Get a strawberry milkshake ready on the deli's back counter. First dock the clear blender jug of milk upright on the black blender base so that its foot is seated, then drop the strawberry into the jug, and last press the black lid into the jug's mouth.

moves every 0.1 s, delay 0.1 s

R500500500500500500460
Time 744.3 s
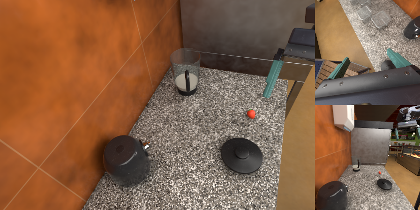C547 R553581311465577448426511566110e687521289

R500501505500501500460
R499504512500502500460
R497508526500505501460
R495513542500508502470
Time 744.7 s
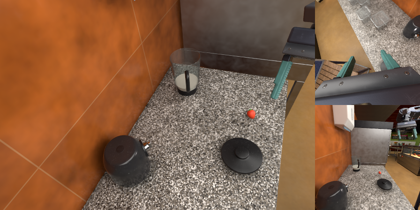C547 R553581313464577448427511567070e687521290

R493516556500512503500
R492519566500516504500
R492520571500519504500
R492521574501521504500
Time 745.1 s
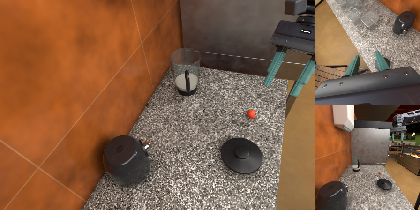C547 R551586331455576453436509576046e684522293

R492521575501523505500
R493521576501525505500
R492521576500526506500
R491521576501527506500
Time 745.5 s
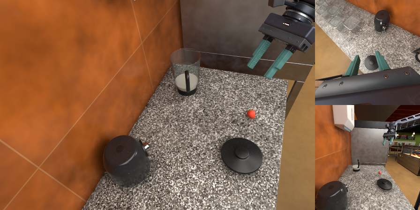C547 R549593354441574467457506590046e681524298

R491521576501527506500
R490522576501528506500
R490523575501528506500e481510515
R489522575501528506500e478511515
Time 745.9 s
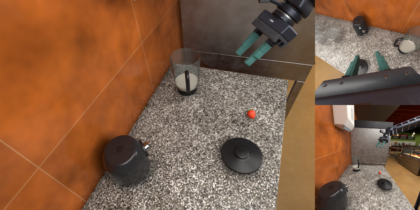C547 R547600379429570487485503599046e678526304

R488523575501528506500
R487524575501527506500
R487525574501527506500
R487525574501526506500
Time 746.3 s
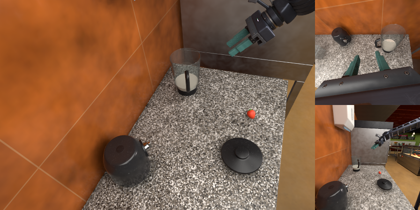C547 R543608403425565509514503599046e670530309

R486526573501524506500
R484526572500523505500
R482528570500521505500
R480529568500519504500
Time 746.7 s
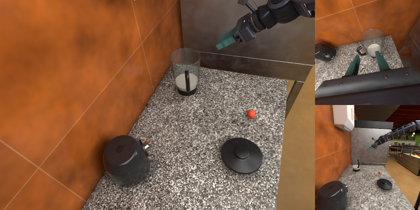C547 R540616426426561529540504592046e661537318

R477530561501515504500
R474529550501511503500
R474525536501507502500
R478519523
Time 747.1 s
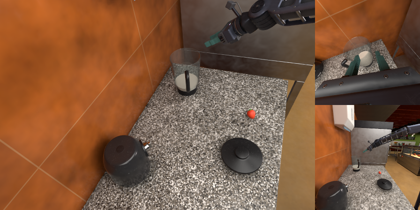C547 R533626445430558541554505584046e649548328

R485512512
hold
hold
hold
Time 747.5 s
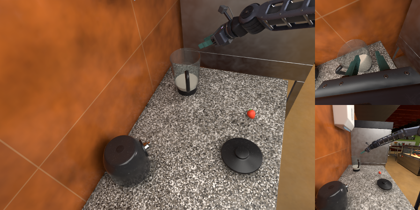C547 R528630450430558543556505583046e643554332

hold
R496504502500500500487
R491508505
R482516510
R476521513
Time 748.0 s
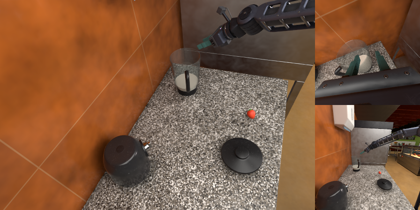C547 R527631450430557543556505583046e642555333

R472525516
R471525516
R474522515
R478519512
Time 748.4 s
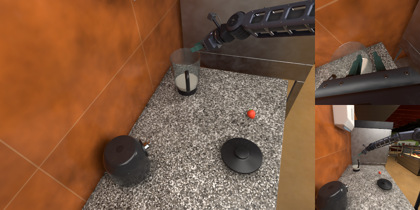C547 R518639456431558543556505583033e635565337

R484513509
R489509506
hold
hold
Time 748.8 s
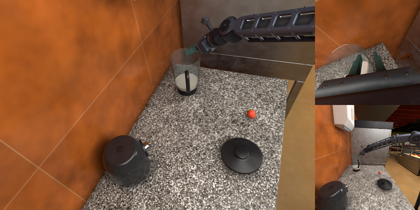C547 R513643459430558543556505583033e630572340

hold
R500500500500500500467
hold
hold
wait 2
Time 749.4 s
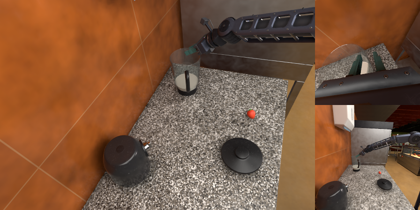C547 R513643459430558543556505583027e629573341

hold
hold
hold
R500495501500500501500e498500498
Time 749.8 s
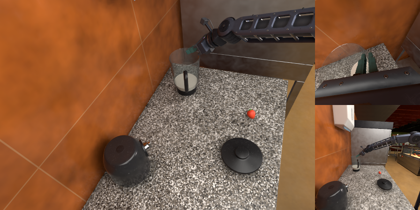C547 R513643459431558543556505583008e629573341

R500489501499500501500e499499497
R499477499498500502500e500496495
R496463495496500503500
R490452485496499504500
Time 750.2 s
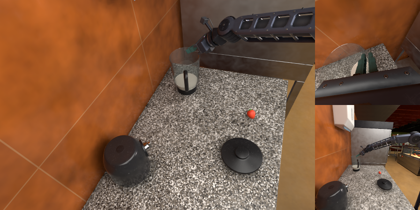C547 R513642459431558543555505583009e629573340

R483448474496497503500
R475445461497496502500
R468449453499495503500
R465454448499494503500
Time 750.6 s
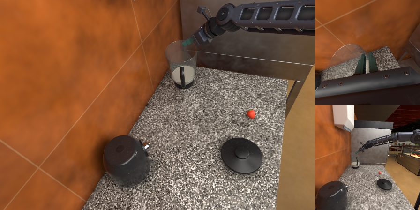C547 R508628453429559539553508584010e628570334

R462461444499493502500
R462466443498493502500
R461467441499492502500
R461471440499492502500
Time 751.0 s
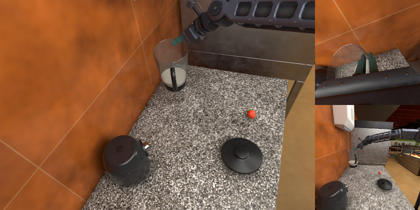C547 R496615436426558534547508588010e625567326

R461473439499492502500
R461476438499492502500
R460479437498491502500
R461480437498491501500
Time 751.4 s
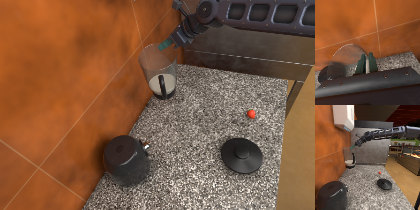C547 R483607417423558528539508592010e622566318

R461483437498491501500
R460484436498491502500e484511481
R459487436498492502500e483514482
R459490436498492501500
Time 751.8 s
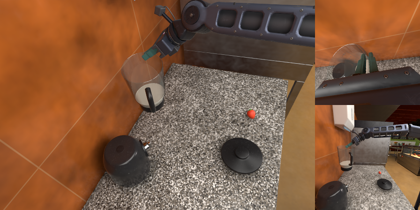C547 R470602398421558520530508595010e618569312

R459491437499493501500
R459493438499493501500
R459496441499493501500
R462498446498494501500
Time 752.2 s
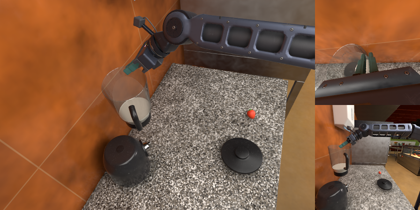C547 R456600378420558513522508597010e611575307

R466500453498495501500
R472501461
R477501468
R484501478498498501500
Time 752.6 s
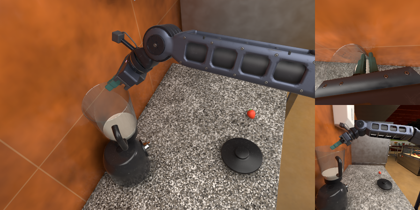C547 R444600362419558509516508598010e604585305

R489500485
R494499492498499501500
hold
hold
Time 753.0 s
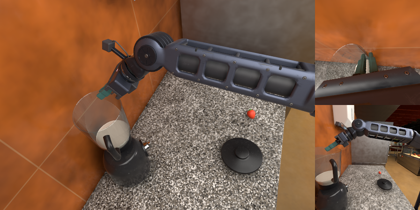C547 R439601356419558507515508599010e601591305

hold
R502497500497500501500
hold
hold
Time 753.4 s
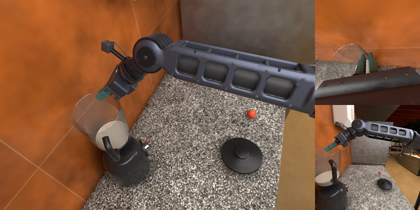C547 R439602356419558507515508599010e601591305

hold
R502498499493500498500
R503500497490500497500
R504502497489500496500
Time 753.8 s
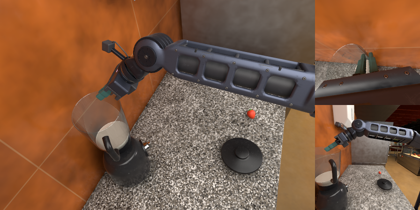C547 R439602356419558507515510598010e601592305

R503502497492500498500
R502501497
hold
hold
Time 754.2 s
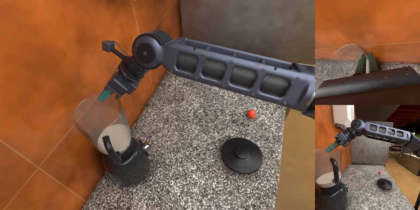C547 R440603355421562502515517597010e600596309

hold
hold
hold
R501497499497500500500
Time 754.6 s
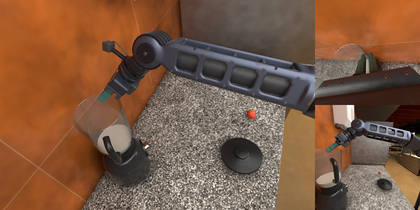C547 R440603355421562502515517597010e600595309

R501496499
hold
R501496499497500501500
hold
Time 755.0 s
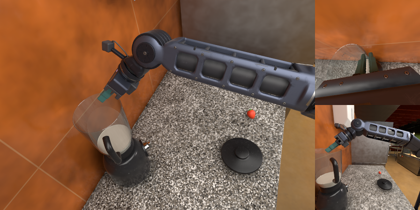C547 R440603355422562501515517597010e599596310

hold
hold
R501499501498500501500
R501501501499500501500
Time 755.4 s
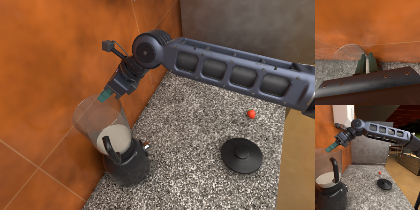C547 R440603355421562501515518597010e600596309

R501503502500500501500
R501504501
R501504500
R501504499
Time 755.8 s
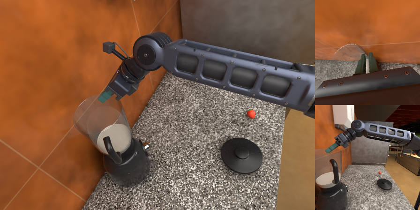C547 R440604356421561503515515598010e600594308

R501504499
R501505499
R500504499
R499506499501500500530
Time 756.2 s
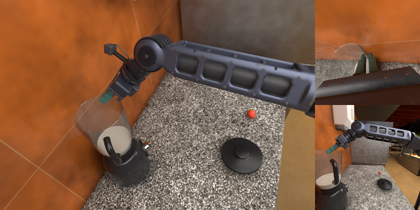C547 R440606356421561502515516598009e600593307

hold
hold
hold
hold
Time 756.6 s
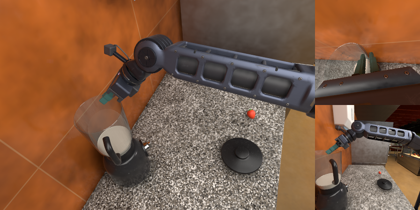C547 R440606356421562503515514598024e600593307

hold
hold
hold
hold
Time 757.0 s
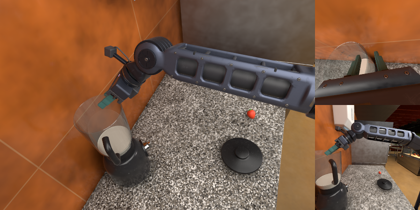C547 R440607355421561503515515598039e600593306

hold
R500501501
hold
hold
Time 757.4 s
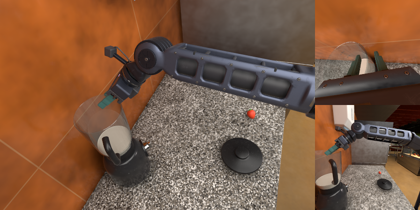C547 R440607355421561503515515598039e600593307

hold
hold
R504493500
R510485500
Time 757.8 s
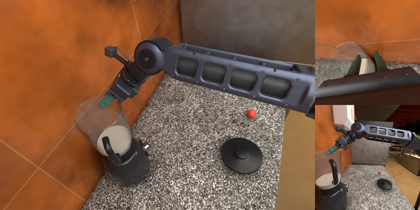C547 R440607356421561503515515598039e600593307

R522472500
R534464502500501499527
R549466505501502498500e538432473
R562475509501503497500e547426470
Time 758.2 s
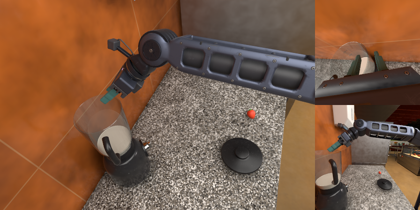C547 R445601356421561503515515598039e605583304

R570487511500503497500e553427471
R574497513500503496500
R575507514500504495500
R575512514501504495500
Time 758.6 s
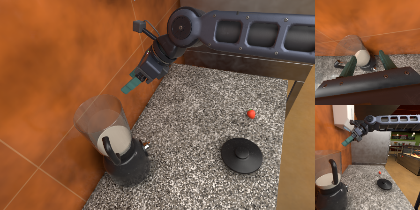C547 R466595359423563505519515597066e620560294

R574517514501504494500
R573521514500505494500
R572525514500505493500
R571527514500505493500
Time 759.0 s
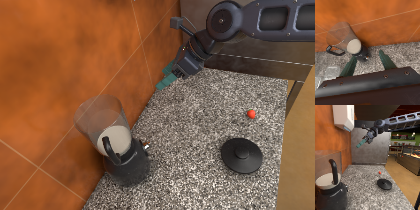C547 R489599363427567509524513596066e637545290

R570530513500505493500
R569532513501505494500
R567535513501505494500
R567536513501506493500
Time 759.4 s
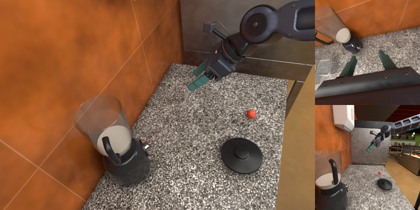C547 R512609367432572513530511595066e650536287

R566539513500506493500
R565540513500506493500
R564541513500505493500
R563543513500505493500e519491499
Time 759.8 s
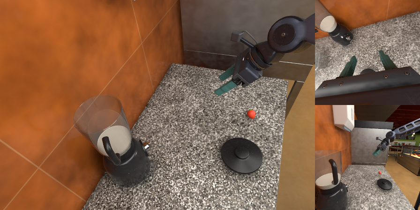C547 R530619370437576517536508593066e660530286

R562544513501505494500e516493500
R560546513501505494500
R558548514501505494500
R556550515500505494500
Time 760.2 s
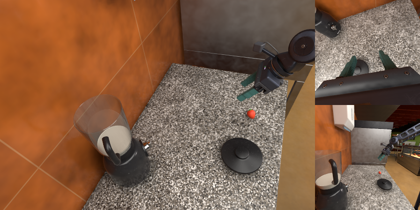C547 R553634374444580521542505591066e666527286

R553554516500504495500
R549556517500504495500
R542560519500504496500
R534562520500503496500
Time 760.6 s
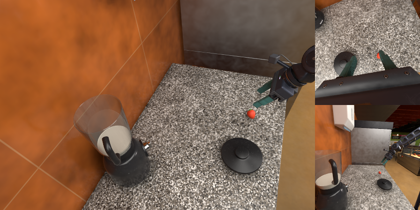C547 R570651379450583524547502588066e668527291

R520561519500503497500
R507554517500502497500
R498543513
R494529509
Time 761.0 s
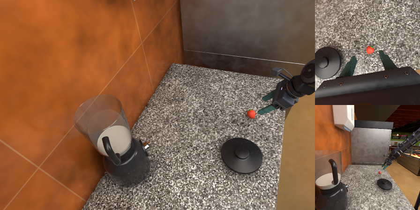C547 R578670385454585526550501587066e663531302

R495516505
hold
hold
hold
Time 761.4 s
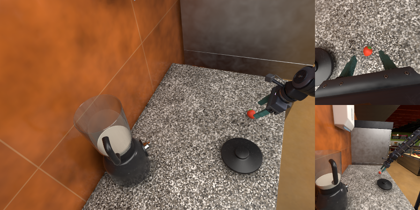C547 R577678387455585526550500587066e658535308

hold
R498504501500500500497
R496509503500500500496
R492516505
R490521507500500500497
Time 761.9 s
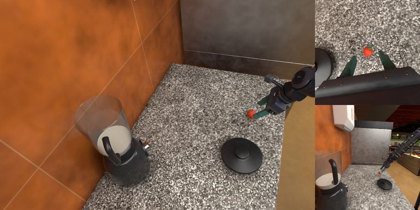C547 R576679387455585526550500587062e658535309

R489522507
R490519506500500500497
R492515504
R495510503500500500497
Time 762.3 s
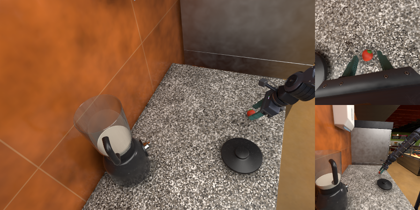C547 R573685389455585526550500587056e654539315

hold
R498502501500500501497
R499500500
R500500500500500500497
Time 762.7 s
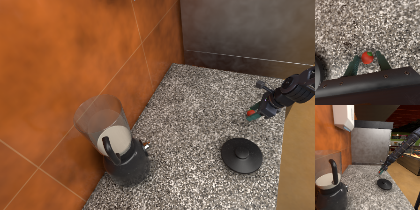C547 R572688390455585526550500587050e653541317

hold
R500500500500500500497
hold
R500499500500500500497
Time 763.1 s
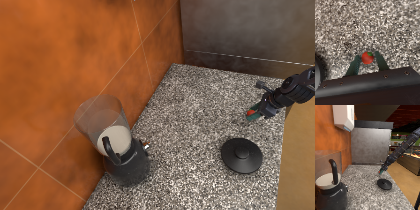C547 R572688390455585526550500587044e653541318

hold
R500499500500500500497
R500500500
R500500500500500500497
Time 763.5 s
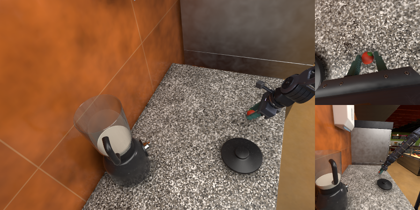C547 R572688390455585526550500587038e653541318

hold
R500500500500500500497
hold
hold
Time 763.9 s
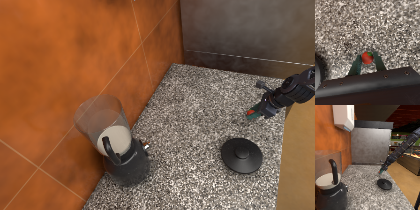C547 R572688390454585526550500587034e653541318

hold
R501493499500500500497
R501484498500500500496
R497467494501500500508
R490453491501499501500
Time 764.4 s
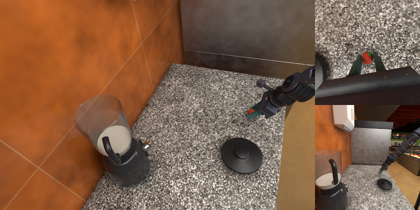C547 R572685390454585526550501587032e654540316

R478444486501498502500
R468442483501497503508
R458444480501496503500
R453445480501496504500
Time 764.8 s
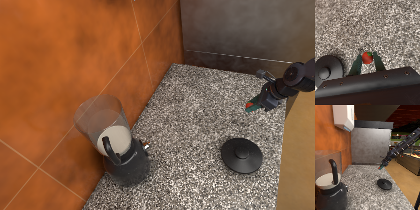C547 R566671387452584526548501588033e655536303

R450447479501495504500
R449448479501495505500
R447449478502495505500
R446450478502495505500
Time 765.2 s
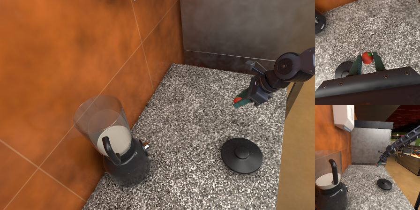C547 R549652380447581524543502590032e654534293

R445450478502494506500
R446451478502494506500
R446451478502493506500
R445452477502493506500e488506490
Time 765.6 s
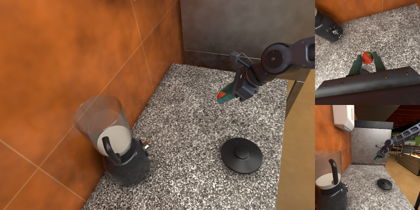C547 R534638374442578523538502592032e652535288

R444452478502493506500e486508491
R444452478501493507500e484509493
R443452478501493507500e483510495
R444453479502493507500e482511497
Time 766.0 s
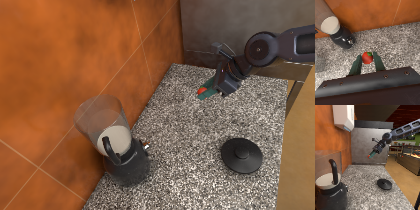C547 R513620366435573519530502595032e648537284

R442455478502494506500e479514499
R442455477502494506500e477516500
R441458477502494506500e473519501
R439460476502494507500e470522501
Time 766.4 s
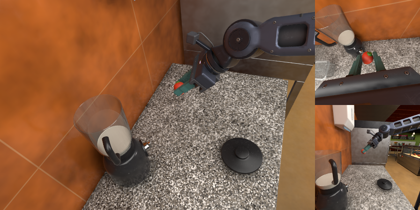C547 R495606360429569516523502597032e641541284

R437464476501494506500e466527503
R435468475501494506500e462532504
R434474474501494506500
R433480474501494506500
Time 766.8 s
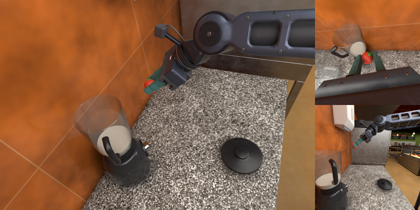C547 R475595353424564512517501599032e630549285

R432487474501495505500
R432493474501496505500
R436499475501496504500
R444504478501497504500
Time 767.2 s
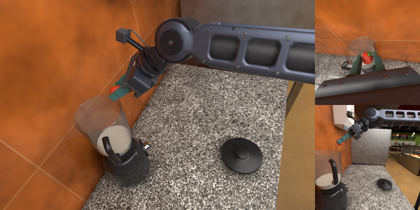C547 R453590345420560509511501599032e615565288

R458506484
R471505489
R484503493500499501500
hold
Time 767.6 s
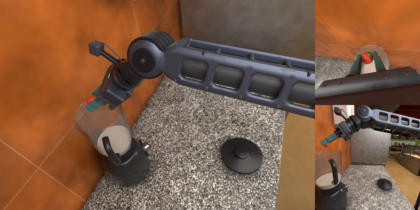C547 R439592340419558507509500600032e603583294

hold
hold
hold
hold
R500508500
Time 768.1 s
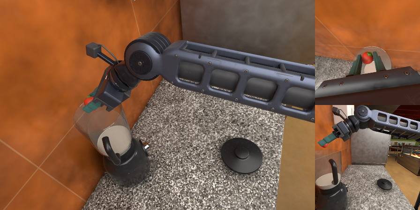C547 R438592339418558507509500600032e602586295

R500516500
R500528500
R500535500
R500533500
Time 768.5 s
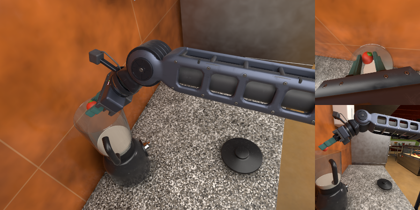C547 R438598339418557507509500600032e602585294

R500525500500500500523
R500514499
hold
hold
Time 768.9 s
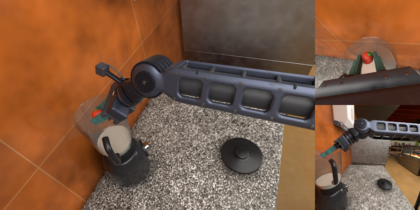C547 R438606339418557507509500600038e603583292

R501501500
hold
hold
R500500500
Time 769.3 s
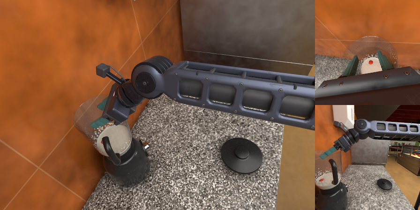C547 R438606339418557507509500600055e603583291

hold
hold
hold
hold
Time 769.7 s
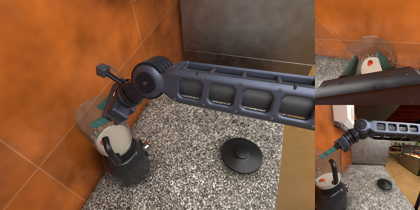C547 R438606339418558507509500600055e603583291

hold
hold
hold
hold
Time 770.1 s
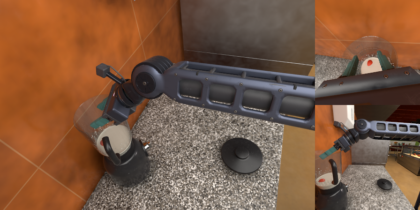C547 R438606339418558507509500600055e603583291

R503493499
R507485498
R517471497
R527462496500500500517
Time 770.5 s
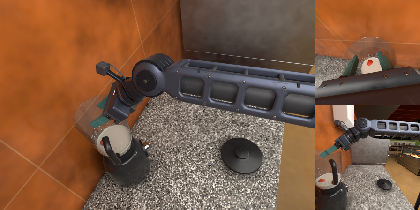C547 R439604339418557507509500600055e604581291

R543463496e538446478
R555474496500501500500e550435474
R566488496
R571500497500502500500
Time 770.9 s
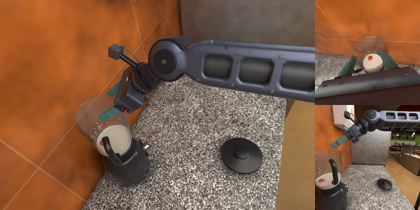C547 R452593338418557507509500600072e613567285

R572510497
R572516497500502499500
R572520497500502499500
R571522497500502499500
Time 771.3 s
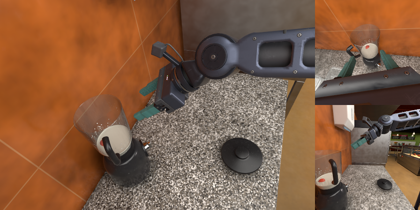C547 R475596337418557509511500599072e634546280

R570525498500502499500
R569527498500502499500
R568529499500502499500
R568531499500502499500
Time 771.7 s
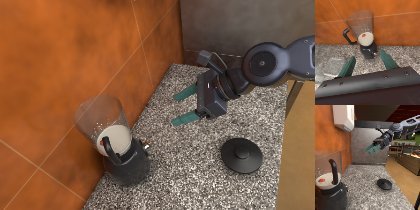C547 R497604335418557511513500599072e653534281

R567533499500502499500
R565534499500502499500
R559533499500502499500e541486515
R553531499500502500500e534489511
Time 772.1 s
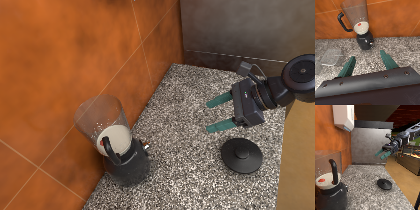C547 R516613335419557512515500599072e669526286

R548531499500502500500e526492500
R548533500e520493491
R548535500500502499500e515494485
R551539501e513495485
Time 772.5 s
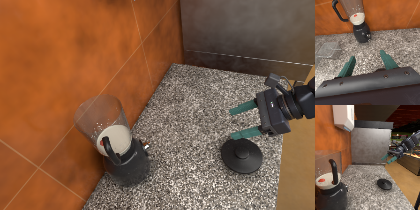C547 R534624334419557514517501598072e679523287

R552542501500502500500e510496487
R553548502501502500500
R551552503501503500500
R546556504
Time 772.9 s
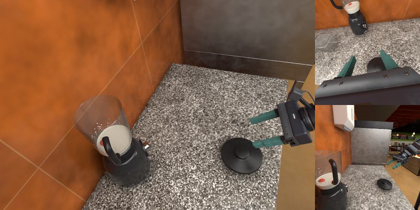C547 R551638334419557516519500598072e682522283

R539561506500502500500
R528565507500502500500
R516566509
R500560509
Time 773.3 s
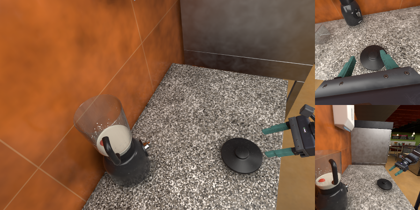C547 R563657336420557518522500598072e675524282

R486551510500501500500
R480537508
R481524506
R488513503
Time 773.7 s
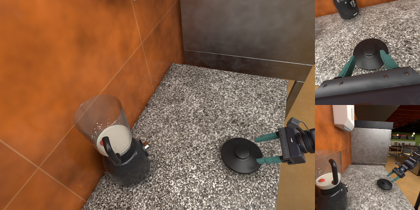C547 R559673338420557518523500597072e656532283

R493506502
hold
hold
hold
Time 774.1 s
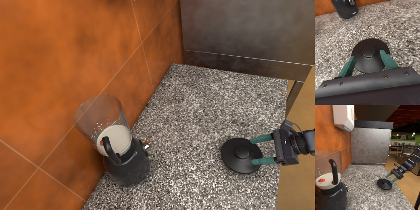C547 R557675339420557519523500597072e651535284

R495504502500500500494
R489508505
R482513507
R479515507
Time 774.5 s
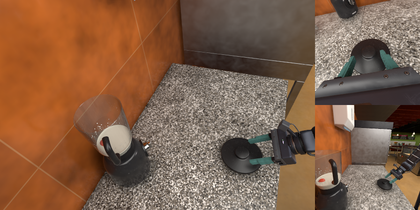C547 R555677340420557519523500597072e650536284

R480513505500501500500
R486510503
R492505502
R496503501
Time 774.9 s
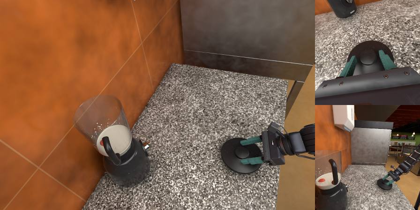C547 R549681342420557519523500597066e643540285

hold
R500500500500500500460
R500500500500500500460
R500500500500500500460
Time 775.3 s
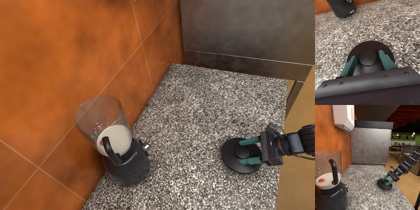C547 R549681342420557519524500597066e642541285

R500500500500500500460
R500500500500500500490
R500500500500500500490
R500500500500500500490
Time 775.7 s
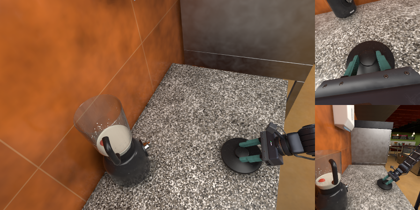C547 R549681342420557519524500597050e642541285

hold
hold
hold
hold
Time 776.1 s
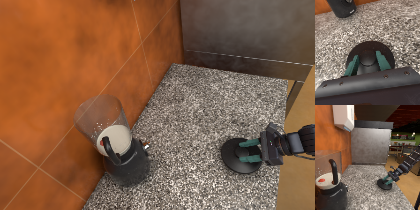C547 R549681342420557519524500597050e642541285

hold
R500493500
R499484500
R497467500
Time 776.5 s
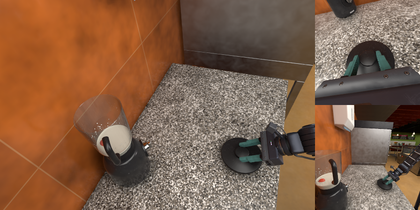C547 R549681342420557519524500597050e642540285

R492453499500499500500
R484441499
R476437499500499500500
R469436499500498500500
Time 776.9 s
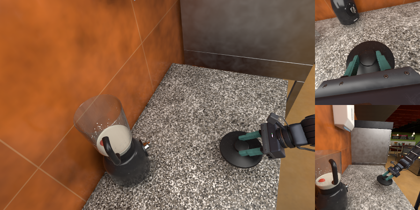C547 R545666342420557519523500597050e652534285

R464437499
R461437499500498500500
R460439499501498500500
R462444499501498501500e515495517
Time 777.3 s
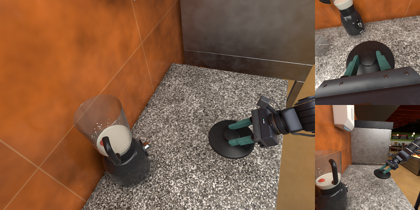C547 R534646342420558517521500598050e663529287

R465449499500498501500e513497520
R469455499
R473461500500499500500
R476466500500499501500
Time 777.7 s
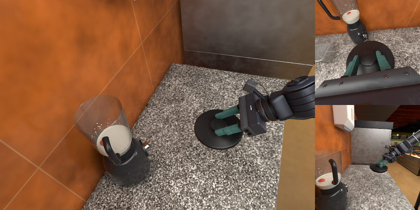C547 R523631341420557515519500598050e667528294

R479469500
R479470499500498501500
R477467498
R473463499500498500500
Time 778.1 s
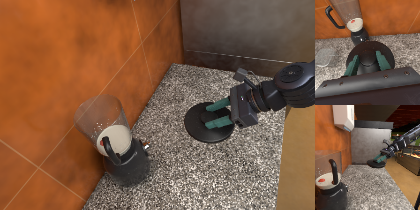C547 R516621341419557514518500598050e668528297

R468459498
R462454499500498500500
R455451498501498500500
R450451498501498500500
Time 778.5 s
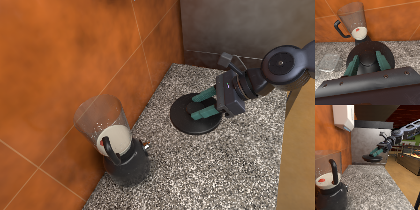C547 R507610341419557513516501599050e662529289

R445454497501498500500
R441458497500498500500
R438464496500498500500
R434471496500498501500
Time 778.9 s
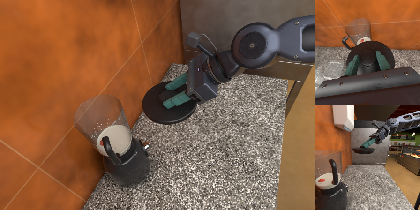C547 R488593341419557511513500599050e650536284

R432478496500498501500
R430486497500498501500
R430493496500498501500
R432500496500498501500
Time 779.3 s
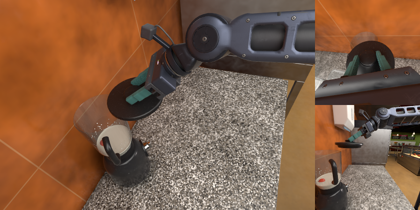C547 R466587340419557509511500599050e631549284

R437504497
R446507497
R457507497
R469506498
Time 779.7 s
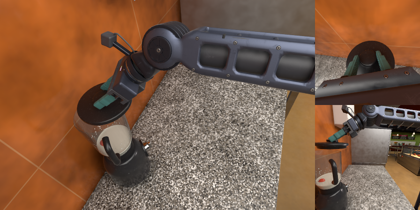C547 R446588340418557508509500600050e612569290

R480504498500499500500
R489503499
R495501499
hold
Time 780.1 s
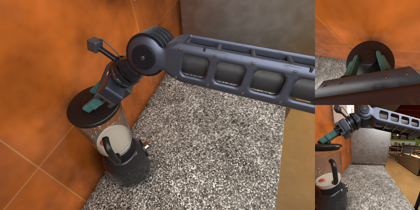C547 R440589340418557507509500600050e604582295

hold
hold
R501503500
R502507500
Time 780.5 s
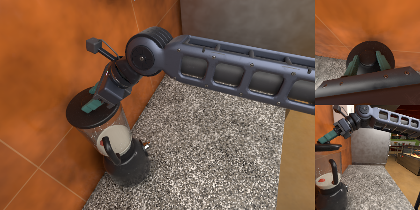C547 R439589339418557507509500600050e603583296

R502511500
R501512500
R500513500
R500512500
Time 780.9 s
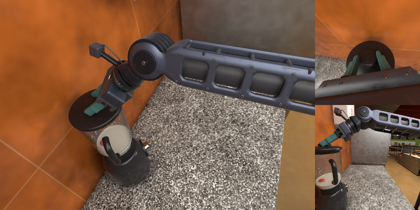C547 R440593339418557507508500600050e604581295

R500512500
R500513500
R499513500
R498517500
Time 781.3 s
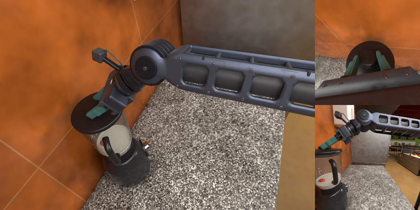C547 R440596339418556507508500600050e605580294

R498520500
R498524500
R498525500
R498525500
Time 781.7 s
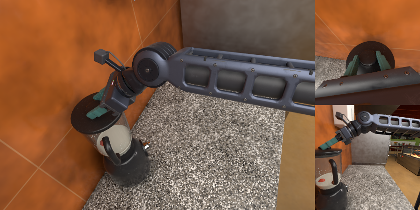C547 R440596339416554507508499600050e606579293

R497525500
hold
hold
R497526500
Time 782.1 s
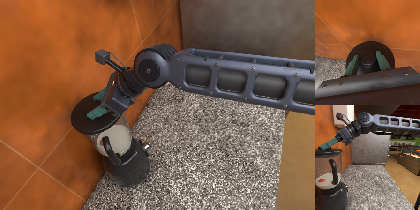C547 R440596339416554507508499600050e606578293

R497527500
R497528500
hold
hold
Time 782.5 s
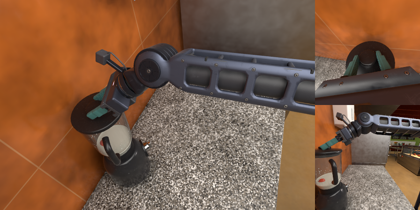C547 R440596339416553507508499600050e606578293

R498521500
R499514500
R500508500
R501504499499501495518
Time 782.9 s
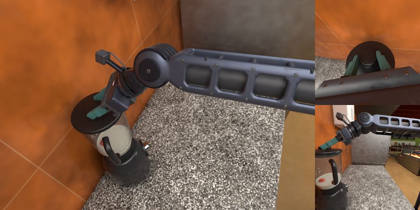C547 R440596339416554507508500600050e606578293

R501503499
hold
hold
R500503501
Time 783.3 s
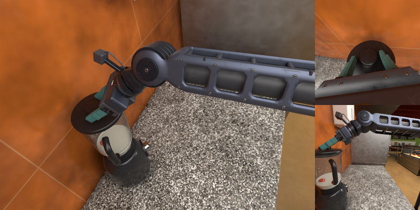C547 R440596339417556507508500600068e606579293

hold
R500501501500500499520
R501496501
R503488500
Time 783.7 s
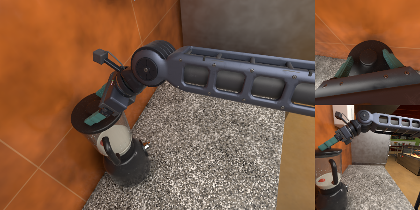C547 R440596339418557507509500600088e605579293

R513476499e509485493
R526466497
R542465495
R553470493
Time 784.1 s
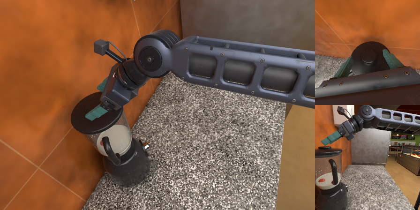C547 R445589339418557507509500600088e607576291

R556482491
R552491492
R540498493
R528501496
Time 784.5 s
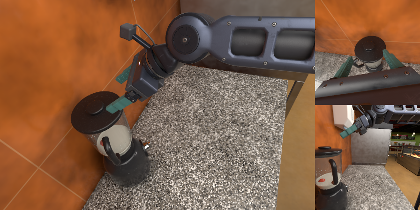C547 R461583336418557507509500600088e623556284

R516501496
hold
hold
hold
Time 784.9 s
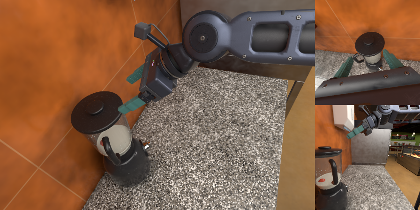C547 R467583335418557507509500600088e630549282

hold
hold
hold
R499499501
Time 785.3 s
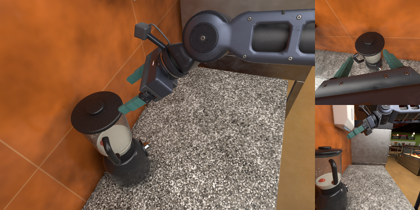C547 R467583335418557507509500600088e630549282

hold
hold
hold
hold
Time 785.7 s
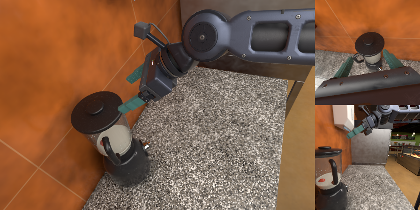C547 R467583335418557507509500600088e630549282

hold
hold
hold
hold
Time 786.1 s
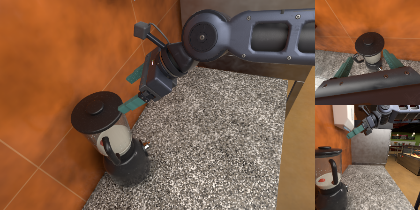C547 R467583335418557507509500600088e630549282

hold
hold
hold
hold
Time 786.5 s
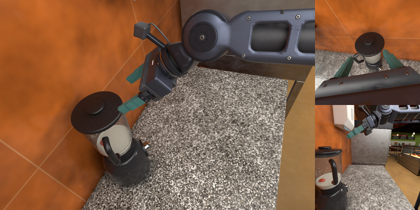C547 R467583335418557507509500600088e630549282

hold
hold
hold
hold
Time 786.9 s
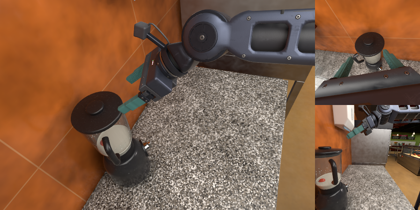C547 R467583335418557507509500600088e630549282

done
